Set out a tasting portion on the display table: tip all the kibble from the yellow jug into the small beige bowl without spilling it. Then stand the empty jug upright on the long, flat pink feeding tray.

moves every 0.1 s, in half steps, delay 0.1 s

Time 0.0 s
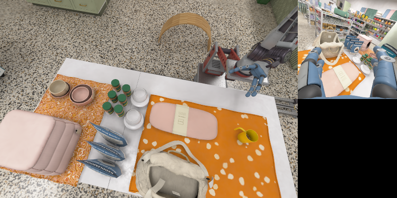C564 R625641343420520444441466573126t518426647i518574647m482574647r482426647e723581445

hold
R505504496500502500500
R512512491499504498500
R526526479496510495500
R539542468495516493500
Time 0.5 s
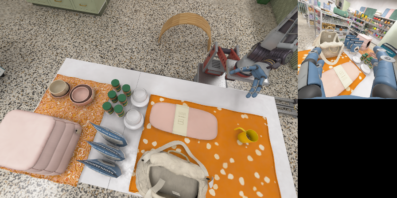C564 R627643342418520446443468575126t518426647i518574647m482574647r482426647e722581444

R556558455495520491500
R567568451494524490500
R573574446491526488500
R573576444491528488500
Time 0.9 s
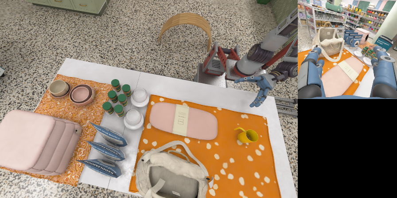C564 R637654334413523457452474584126t518426647i518574647m482574647r482426647e717581434

R573576444491528488500
R573576444493528488500
R573574444493528488500
R571574445493528488500
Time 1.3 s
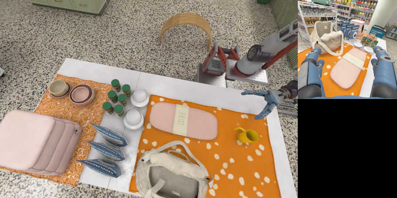C564 R654671322407529476470483594126t518426647i518574647m482574647r482426647e717587405

R571574445491528488500
R571574445491526488500
R573574444492526490500
R573574444493526488500
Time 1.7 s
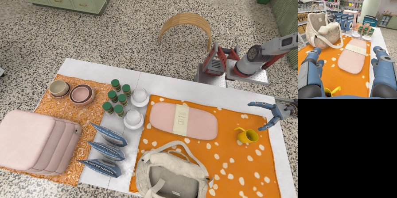C564 R667684313407534490485489598126t518426647i518574647m482574647r482426647e721594389

R572574442493528488500
R571572445491528488500
R570574443491528488500
R569574446491526488500
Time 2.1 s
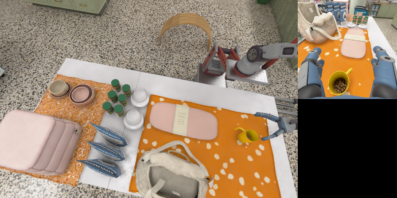C564 R683701301410542508507496600126t518426647i518574647m482574647r482426647e730612366

R565570447493524488500
R559562454494522490500
R545546466495518493500
R530532478496512495500
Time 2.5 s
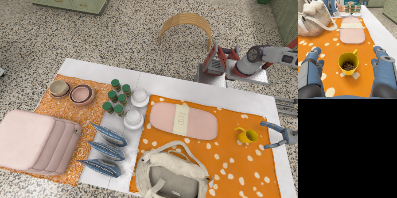C564 R694713293415548519521499598126t518426647i518574647m482574647r482426647e735624356

R515516488
R507506495499502498500
hold
hold
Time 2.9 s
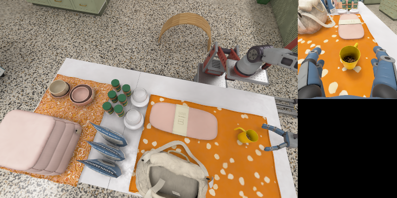C564 R697716291416550522525500597126t518426647i518574647m482574647r482426647e736629353

R498502501
R498510501t500504500i500496500m500496500r500504500
R497524503t500507500i500493500m500493500r500507500
R496542506t500510500i500490500m500490500r500510500
R493554509t500506502i500491503m500491503r500509503
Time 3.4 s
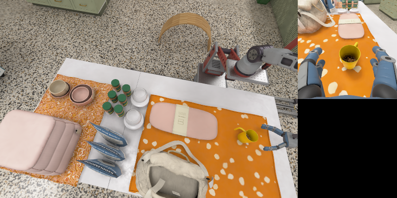C564 R697718291416550522525500597124t518430647i518570647m482570647r482430647e736630352

R495552508t500498500i500501500m500501500r500499500
R497538508t500499499i500500499m500500499r500500499
R500518504t500501499i500500498
Rt500504499i500498499m500498499r500502499
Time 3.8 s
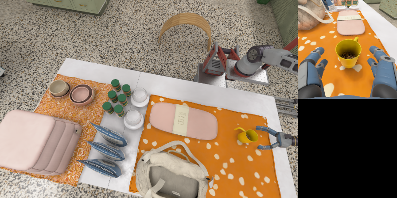C564 R696728293416550522525500597116t518433647i518565648m482565648r482435648e736634349

Rt500510501i500488502m500488502r500512502
Rt500520502i500472502m500472502r500528502
Rt500499500i500501500m500501500r500499500
R494506500t500495499i500506498m500506498r500494498
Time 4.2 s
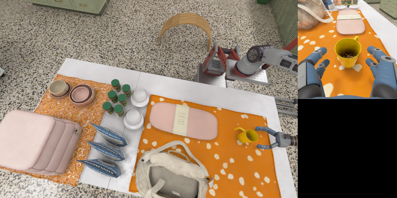C564 R696729293416550522525500597084t518448648i518548649m482548649r482452649e736635349

R486518503t500494499i500509498m500509498r500491498
R474530506t500502499i500501498
R467540509t500505500i500495500m500495500r500505500
R464542507t500503500i500499500m500499500r500501500
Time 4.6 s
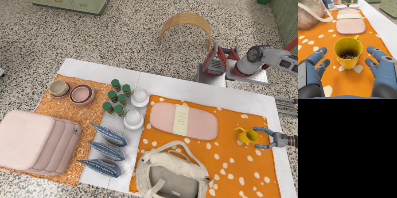C564 R694732293416550522525500597098t518442647i518556647m482556647r482444647e735636348

R467542509t500501500
R473532508498500501500
R481522505
R488512502
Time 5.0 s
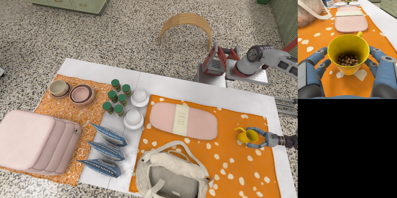C564 R687740295416550522525500597094t518445647i518555647m482555647r482445647e732639346

hold
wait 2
Rt500503500i500498500m500498500r500502500
Rt500504500i500496500m500497500r500503500
hold
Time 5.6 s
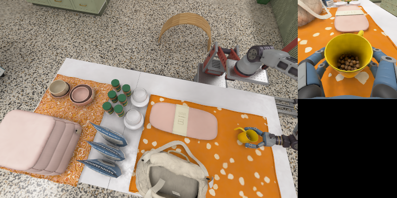C564 R685741295416550522525501597092t518446647i518554647m482554647r482446647e731640346

Rt500503500i500496500m500496500r500504500
Ri500496500
Rt500502500i500496500m500496500r500504500
Rt500502500i500496500m500496500r500504500
Rt500503500i500496500m500496500
Ri500496500m500496500r500504500
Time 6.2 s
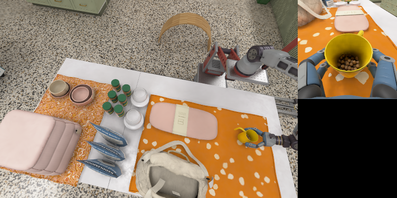C564 R685741295416550522525500597082t518450647i518548647m482549647r482451647e731640346

Rt500503500i500496500m500496500r500504500
Rt500503500i500496500m500501500r500504500
Rt500503500i500495500r500504500
Rt500503500r500504500
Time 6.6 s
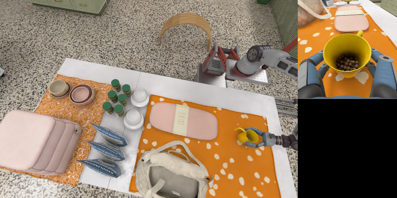C564 R685741295416550522525501597072t518455647i518543647m482548647r482456647e731640346

Rt500503500i500500499r500499500
Rt500504500
Ri500493499m500494499r500506499
Rt500510499i500481498m500483499r500518498
Rt500516497i500471495m500473496r500528495
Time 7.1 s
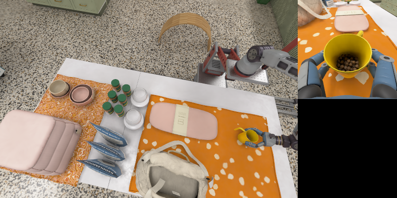C564 R685741295416550522525501597070t518458647i518543646m482546647r482457647e731640346

R500494500t500518497i500469494m500472496r500529495
R500486500
R500466500
R500444500t500515498
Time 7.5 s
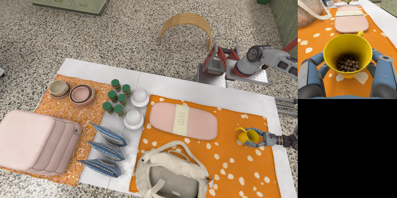C564 R685740295416550522525500597065t518461646i518542646m482545647r482459646e731639346

R500420500
R501408502502500499500
R501400504
R500398506
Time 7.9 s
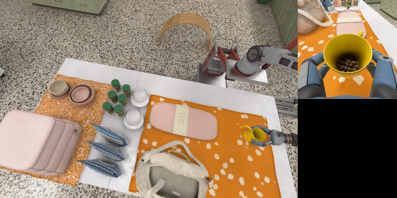C564 R685724296416550522525500597065t518460646i518542646m482545647r482459646e730630351

R502400510500500500500
R502404516
R503422520
R503446520
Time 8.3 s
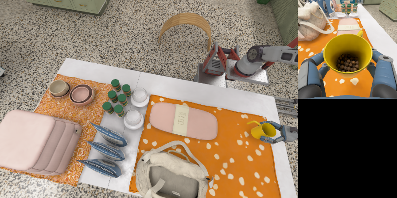C564 R686704298416550521525500597065t518460646i518542646m482545647r482459646e730618360

R504472516
hold
hold
hold
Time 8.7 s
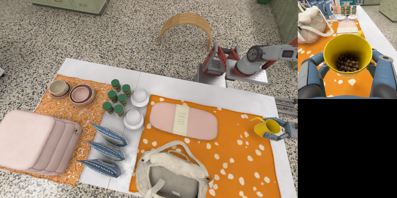C564 R686699301416550522525500597065t518460646i518542646m482545647r482459646e730613364

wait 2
B500497500
B500493499
B500487499
B500482499
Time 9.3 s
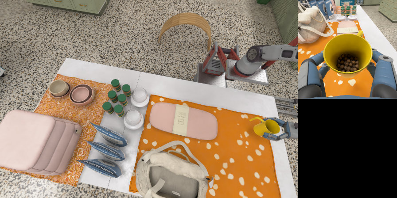C564 R685699301416550522525500597065t518460646i518542646m482545647r482459646e728613365

B500476499
B500471498
B501466497
B501461497
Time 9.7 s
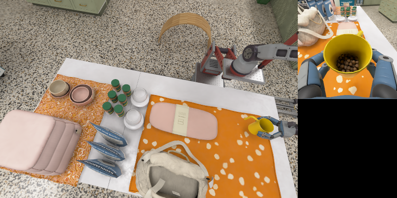C564 R676699303416550522525500597065t518460646i518542646m482545647r482459646e719613366

B500456497
B500452497
B501447496
B502443496
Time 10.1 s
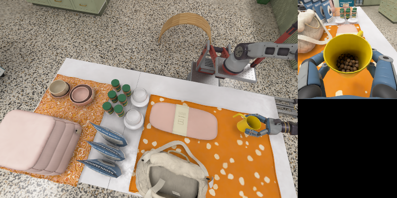C564 R654699307417550523526500596065t518460646i518542646m482545647r482459646e695613371

B502439495
R500500500 B501436495
B501433495
B503430495
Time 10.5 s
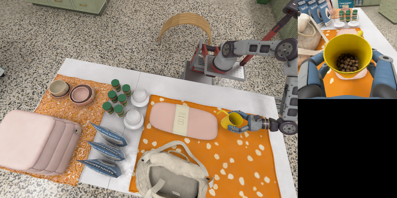C564 R631699312417550524528500596065t518460646i518542646m482545647r482459646e676613374

B503427495
B503425495
B503423495
B504422494
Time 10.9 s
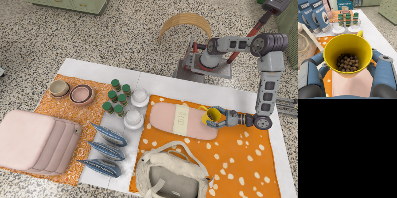C564 R595699319417550525529500596065t518460646i518542646m482545647r482459646e637613382

B504420494
B504419494
B505419495
B506420494
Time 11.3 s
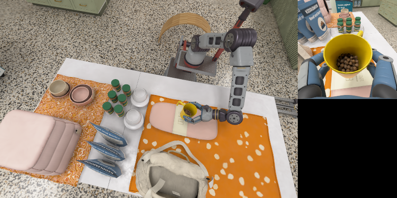C564 R564699325418550526530500595065t518460646i518542646m482545647r482459646e611613387

B505420494
B505420494
B506421495
B506423495
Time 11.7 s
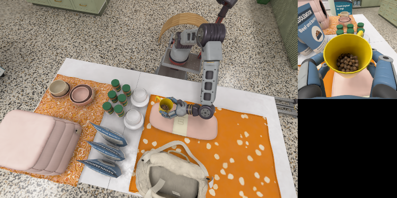C564 R525699333418550528532500595065t518460646i518542646m482545647r482459646e569613395

B506425494
B507427494
B507430495
B506433496
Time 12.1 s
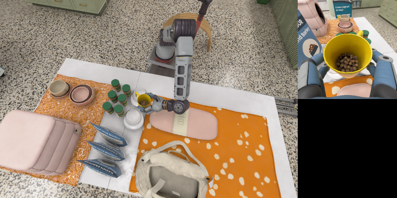C564 R496699339419550529533500594065t518460646i518542646m482545647r482459646e544613399

B506436496
B506439495
B506443495
B506447496
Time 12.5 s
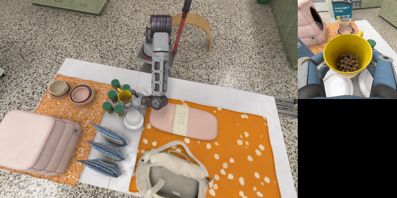C564 R467699345419550530535500594065t518460646i518542646m482545647r482459646e517613404

B506452497
B505456497
B504461497
B504466497
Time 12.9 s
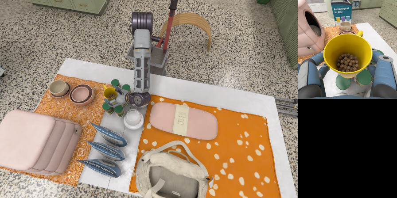C564 R446699350419550531536500593065t518460646i518542646m482545647r482459646e496613408

B504471498
B503476499
B502481499
B501487499
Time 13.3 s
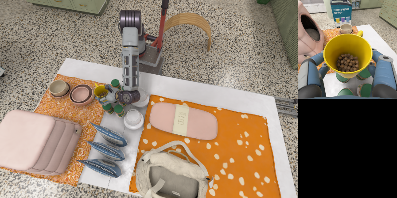C564 R432699353419550531536500593065t518460646i518542646m482545647r482459646e483613411

B501493499
hold
hold
hold
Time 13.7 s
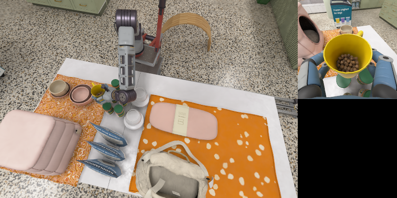C564 R428699353419550532536500593065t518460646i518542646m482545647r482459646e479613412

hold
hold
R491500504500498500500
R476500511500494500500
R452498521500486500500
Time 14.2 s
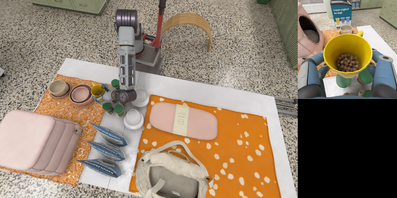C564 R428699354419550531536500593065t518460646i518542646m482545647r482459646e479613412

R432498528500480500500
R413498536500474500500
R403500542500470500500
R397498544500470500500
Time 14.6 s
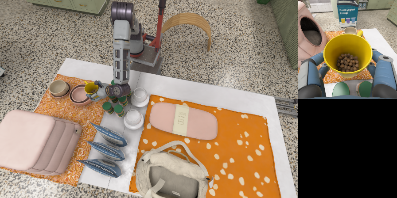C564 R412699360416550519521500598065t518460646i518542646m482545647r482459646e471605421

R395500545498470501500
R394500543499470503500
R395502545501468502500
R401502543504468500500
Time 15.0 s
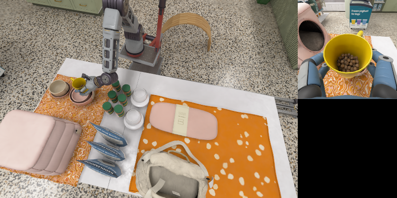C564 R391699368413550500500500600065t518460646i518542646m482545647r482459646e461599432

R404502541509466501500
R411502536514466503500
R415502535519466504500
R420502533519466504500
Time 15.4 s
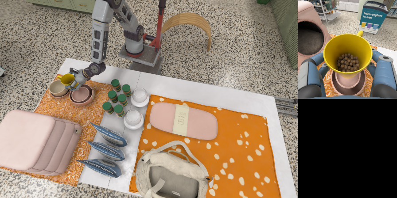C564 R374700374415550485480494598065t518460646i518542646m482545647r482459646e454596439

R423502534519466504500
R425502533519466505500
R426502531520466507500
R427504528520466507500
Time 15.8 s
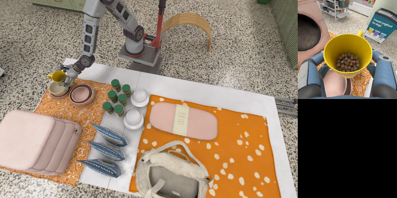C564 R359701381418551472458481589065t518460646i518542646m482545647r482459646e446595446

R427504528520468507500
R428504530520468507500
R430504529520468507500
R432504528521466509500
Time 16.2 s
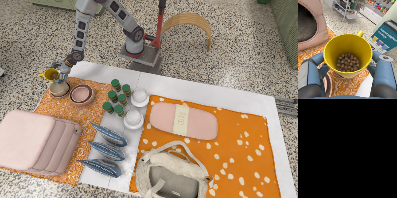C564 R342702387425552460438466571065t518460646i518542646m482545647r482459646e435597452

R434504528521466509500
R432504528519468510500
R433506526519468510500
R435506525520466512500
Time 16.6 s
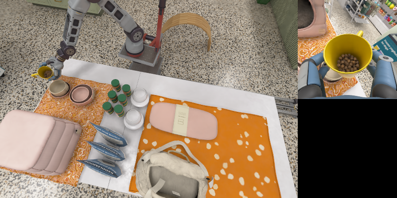C564 R330703391431553452428455553065t518460646i518542646m482545647r482459646e428599456

R435504527520466514500
R435504527518468514500
R437506524518468512500
R444506522516470513500
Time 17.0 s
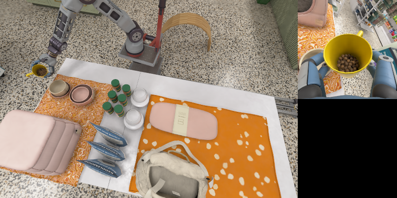C564 R316704397439555443423442526065t518460646i518542646m482545647r482459646e416605461

R452504521513474512500
R467502515510482509500
R478502511507488506500
R491502504
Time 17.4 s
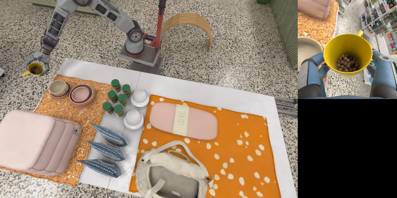C564 R308705400445556438424436510065t518460646i518542646m482545647r482459646e411609464

hold
hold
hold
hold
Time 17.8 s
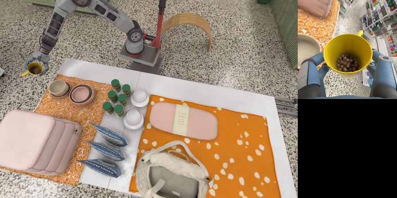C564 R306706401445556438425435507065t518460646i518542646m482545647r482459646e409610464

hold
hold
R499500498503496503500
R499502496507492506500
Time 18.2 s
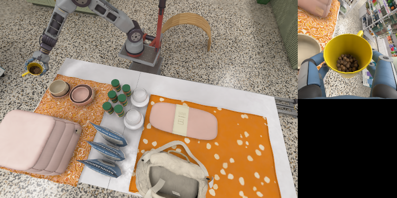C564 R307706401445556438425434507065t518460646i518542646m482545647r482459646e409610464

R497506493513488512500
R498512490518484519500
R499520485520480524500
R501526485520478524500
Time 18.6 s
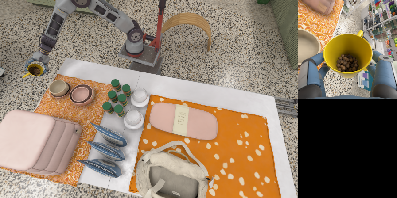C564 R306707399446557438430429496065t518460646i518542646m482545647r482459646e409610463

R504532481521478526500
R503534480521478526500
R505540479519478527500
R505540479517478528500
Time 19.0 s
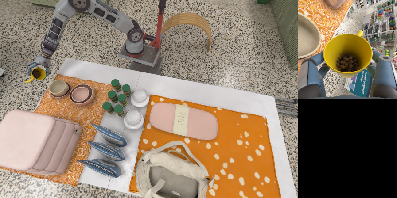C564 R306714395445556438448419473065t518460646i518542646m482545647r482459646e405615459

R509536479516478530500
R510530481514480531500t500520496i500468493m500470494r500531493
R511522483512482532500
R511516485512482532500
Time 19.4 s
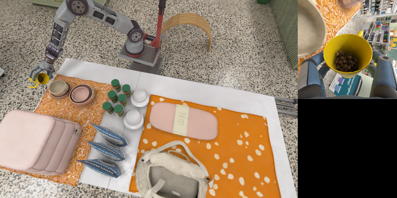C564 R308720392444552435468414460065t518461646i518542646m482545647r482459646e403618457

R512508487510484531500
R510502492506488528500
R509500495505490524500
R507498497503492520500
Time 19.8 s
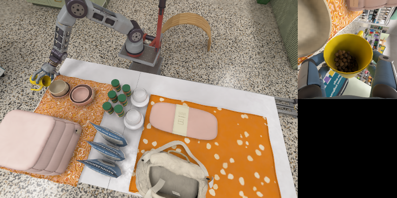C564 R310722389441544432491413452065t518461646i518542646m482545647r482459646e402621455

R507498497503492518500
R507498497502494516500
R507498497502496516500
R507498497501496515500
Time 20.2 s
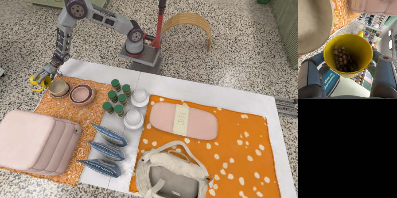C564 R311722388439537430505414450065t518461646i518542646m482545647r482459646e401622454

R506498498501496515500
R506498500501496515500
R508500499499496515500
R508500499499496515500
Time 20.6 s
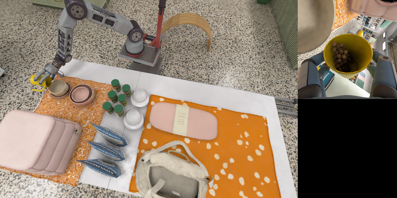C564 R313721388437532429515415449065t518461646i518542646m482545647r482459646e401623454

R507500497501496513500
R507500497501496515500
R508500499501496515500
R508500499499498515500
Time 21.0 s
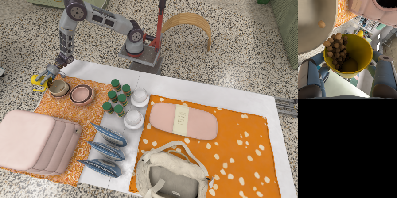C564 R314721387436525427526418449065t518461646i518542646m482545647r482459646e399625453

R508496499499498515500
R508500499499498515500
R509498501501498515500
R508500499501498515500
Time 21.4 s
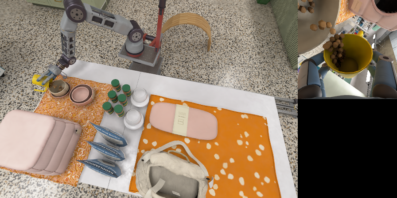C564 R316721387435518426535421450065t518461646i518542646m482545647r482459646e399626452

R508496499499498515500
R508496499499498513500
R509492501499498513500
R508492499501498513500
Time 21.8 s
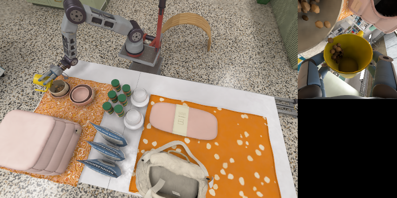C564 R318720387435512425544425450065t518461646i518542646m482545647r482459646e398628452

R506494500500498511500
R504494499500500506500
R502498499500500504500
hold
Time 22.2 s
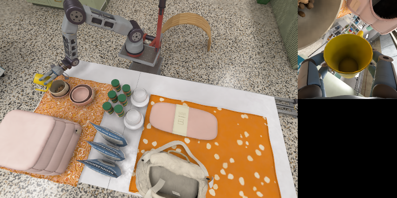C564 R319718387435508425548428450065t518461646i518542646m482545647r482459646e398628451

R500502500500500500500
hold
hold
hold
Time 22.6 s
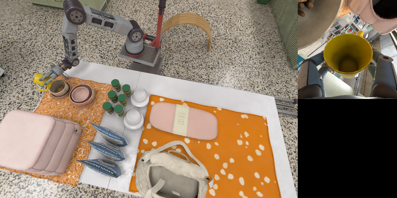C564 R319719387435508425549428450065t518461646i518542646m482545647r482459646e398628451

hold
hold
R508492499500500496500
R518486497501500491500
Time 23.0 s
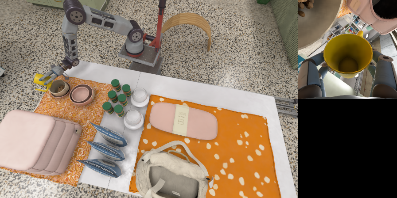C564 R319719387435508425549428450065t518461646i518542646m482545647r482459646e398628451

R536472493500502483500
R551464487499504475500
R568452482498506467500
R578452481498506462500
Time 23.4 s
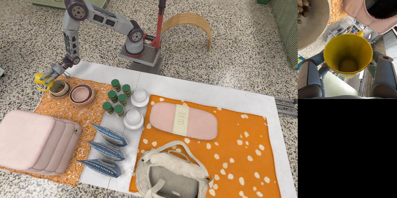C564 R325714386435515426540423450065t518461646i518542646m482545647r482459646e404620451

R586454480499508460500
R588458479499510460500
R589464476498512460500
R590468478496514463500
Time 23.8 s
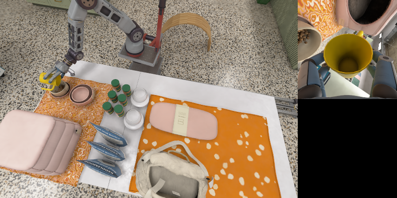C564 R344704381437533430512415449065t518461646i518542646m482545647r482459646e427601453

R592476477495516464500
R592478477493518464500
R591484476491518465500
R591486476487520466500
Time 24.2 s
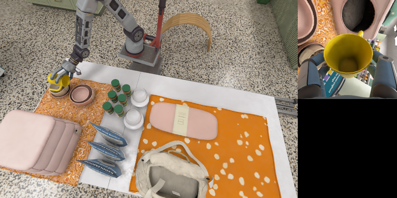C564 R360700377439545435487413452065t518461646i518542646m482545647r482459646e439594454

R592492477485520467500
R590492478486522469500
R590496478485522472500
R589498476483524472500
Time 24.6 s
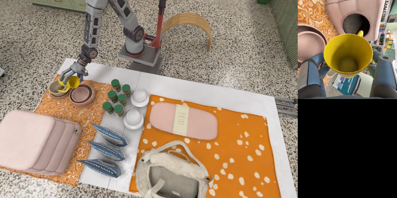C564 R381698372441553439459416466065t518461646i518542646m482545647r482459646e454589456

R590500478481524473500
R590498478479524474500
R592500477480524476500
R592502477480524476500
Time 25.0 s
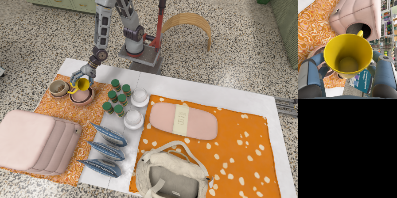C564 R397698369441556442441421483065t518461646i518542646m482545647r482459646e461587456

R594500477479526478500
R596500476477526479500
R598500475475526480500
R598500477475524480500
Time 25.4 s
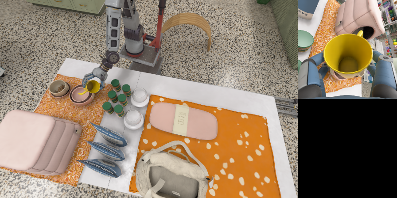C564 R416698364439557444429430507065t518461646i518542646m482545647r482459646e469587454

R602500476475524480500
R606500474474526482500
R610500473474526482500
R611502472474524482500
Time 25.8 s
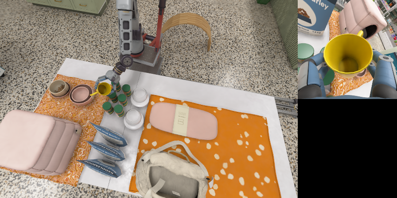C564 R436698359437555445424443532065t518461646i518542646m482545647r482459646e477588450

R613500471474524482500
R616502472475524484500
R618500472475522484500
R618502472477522485500
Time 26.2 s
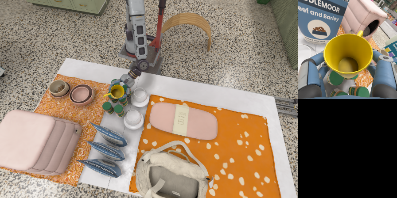C564 R462698353433552447426462556065t518461646i518542646m482545647r482459646e491592443

R618500472477520485500
R618500472480520486500
R618500472480518488500
R617502470482516488500
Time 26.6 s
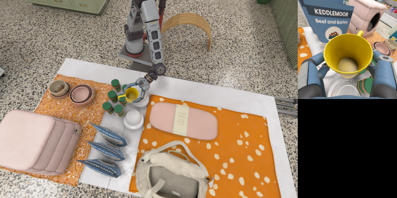C564 R486698348430551449433479571065t518461646i518542646m482545647r482459646e504598437

R617500470483514489500
R615500471483514489500
R618506472486512491500
R616510472488510492500
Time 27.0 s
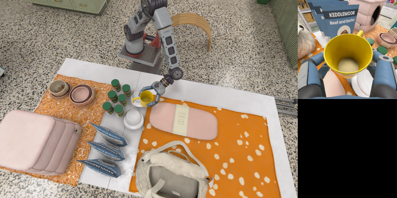C564 R506699342429550450439491579065t518461646i518542646m482545647r482459646e513603433

R612526474492508495500
R606542474494506496500
R592562477
R575574482
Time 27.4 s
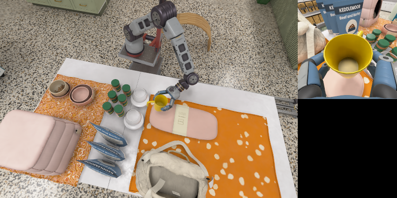C564 R529703337428550452444499583065t518461646i518542646m482545647r482459646e527615427

R553582486
R537582490
R524574495
R514562497
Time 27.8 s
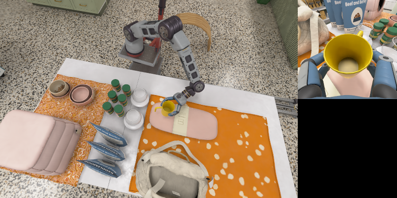C564 R542721334428550452444500583065t518461646i518542646m482545647r482459646e539632420

R506542498
R502526499
hold
R500504500
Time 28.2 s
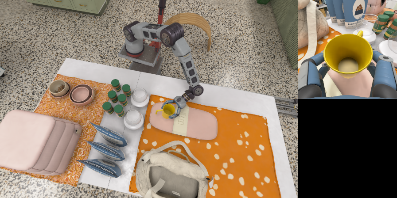C564 R543729334428550452444500583065t518461646i518542646m482545647r482459646e540636419

hold
hold
R500508500
R500518500
R499528498501500497500
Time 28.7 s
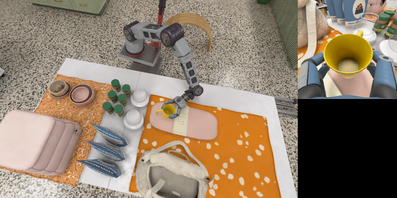C564 R543730334428550452444500583065t518461646i518542646m482545647r482459646e541637419

R497530499
R497528499
R500522500
R500518500
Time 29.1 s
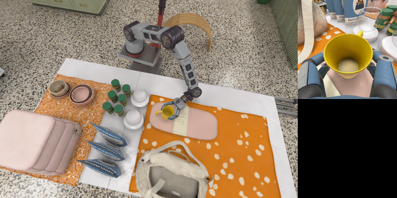C564 R543736334429551452444500583065t518461646i518542646m482545647r482459646e541640417

R500516500
R500512500
R500508500
hold
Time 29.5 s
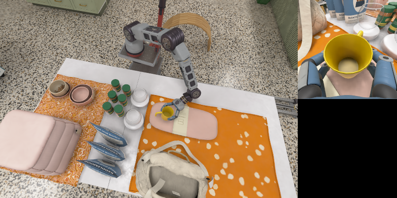C564 R543739334429551452444500583065t518461646i518542646m482545647r482459646e542642416

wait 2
Rt500510499i500483498m500484499r500516498
R500500500t500501500i500500501m500500501r500501500
Rt500499500i500501500m500501500r500499500
hold
Rt500499500m500500499r500499500
R500500500t500499500i500500499r500499500
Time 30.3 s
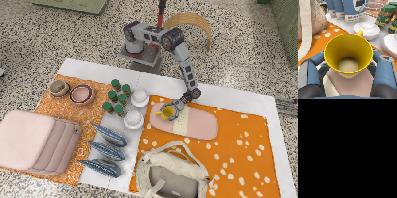C564 R543739334429551452444500583069t518459646i518544647m482547647r482457646e542642416

Rt500495500i500504500m500504500r500495500
Rt500489500i500508500m500508500r500492500
Rt500486500i500511500m500511500r500490500
Rt500487500i500511500m500511500r500489500
R503496503t500490500i500511500m500511500r500489500
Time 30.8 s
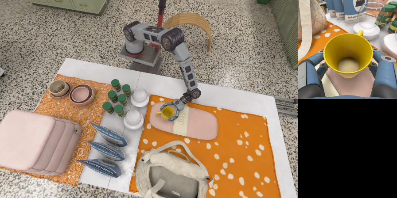C564 R543739334429551452444500583086t518449646i518551646m482554647r482450646e542642416

R508492505t500491501i500511500m500511500r500488500
R517484511t500491501i500511500m500511500r500488500
R523476515t500491501i500511500m500510500r500488500
R532464522t500490500i500509500m500506500r500490500
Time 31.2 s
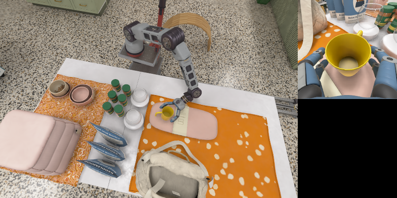C564 R544737335429551452444500583112t518436647i518565647m482568647r482436647e543641417

R538454526i500506500
R541442527
R538434526
R535428525
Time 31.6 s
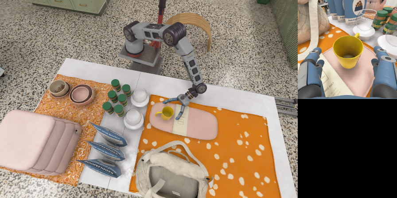C564 R552728339429551452444500583126t518426647i518574646m482574646r482426646e544637422

R531426520
R526432518
R521440515
R517456511
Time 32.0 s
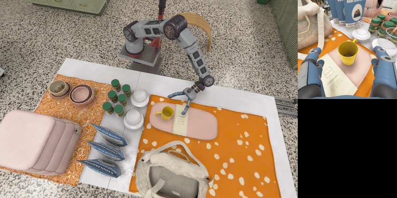C564 R558714344429551452444500583126t518426647i518574646m482574646r482426647e544630428

R511472506
hold
R501496502
hold
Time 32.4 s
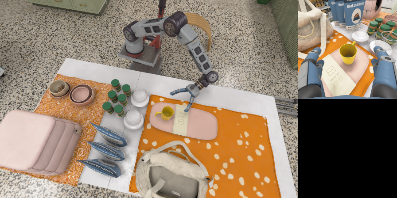C564 R560708345429551452444500583126t518426647i518574646m482574646r482426647e544627430

hold
hold
hold
hold
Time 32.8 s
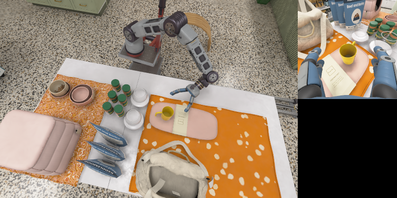C564 R560708346429551452444500583126t518426647i518574646m482574646r482426647e544627430

hold
hold
hold
hold
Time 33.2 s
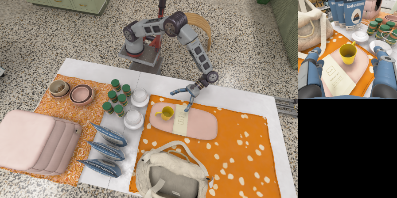C564 R560708346429551452444500583126t518426647i518574646m482574646r482426647e544627430

done
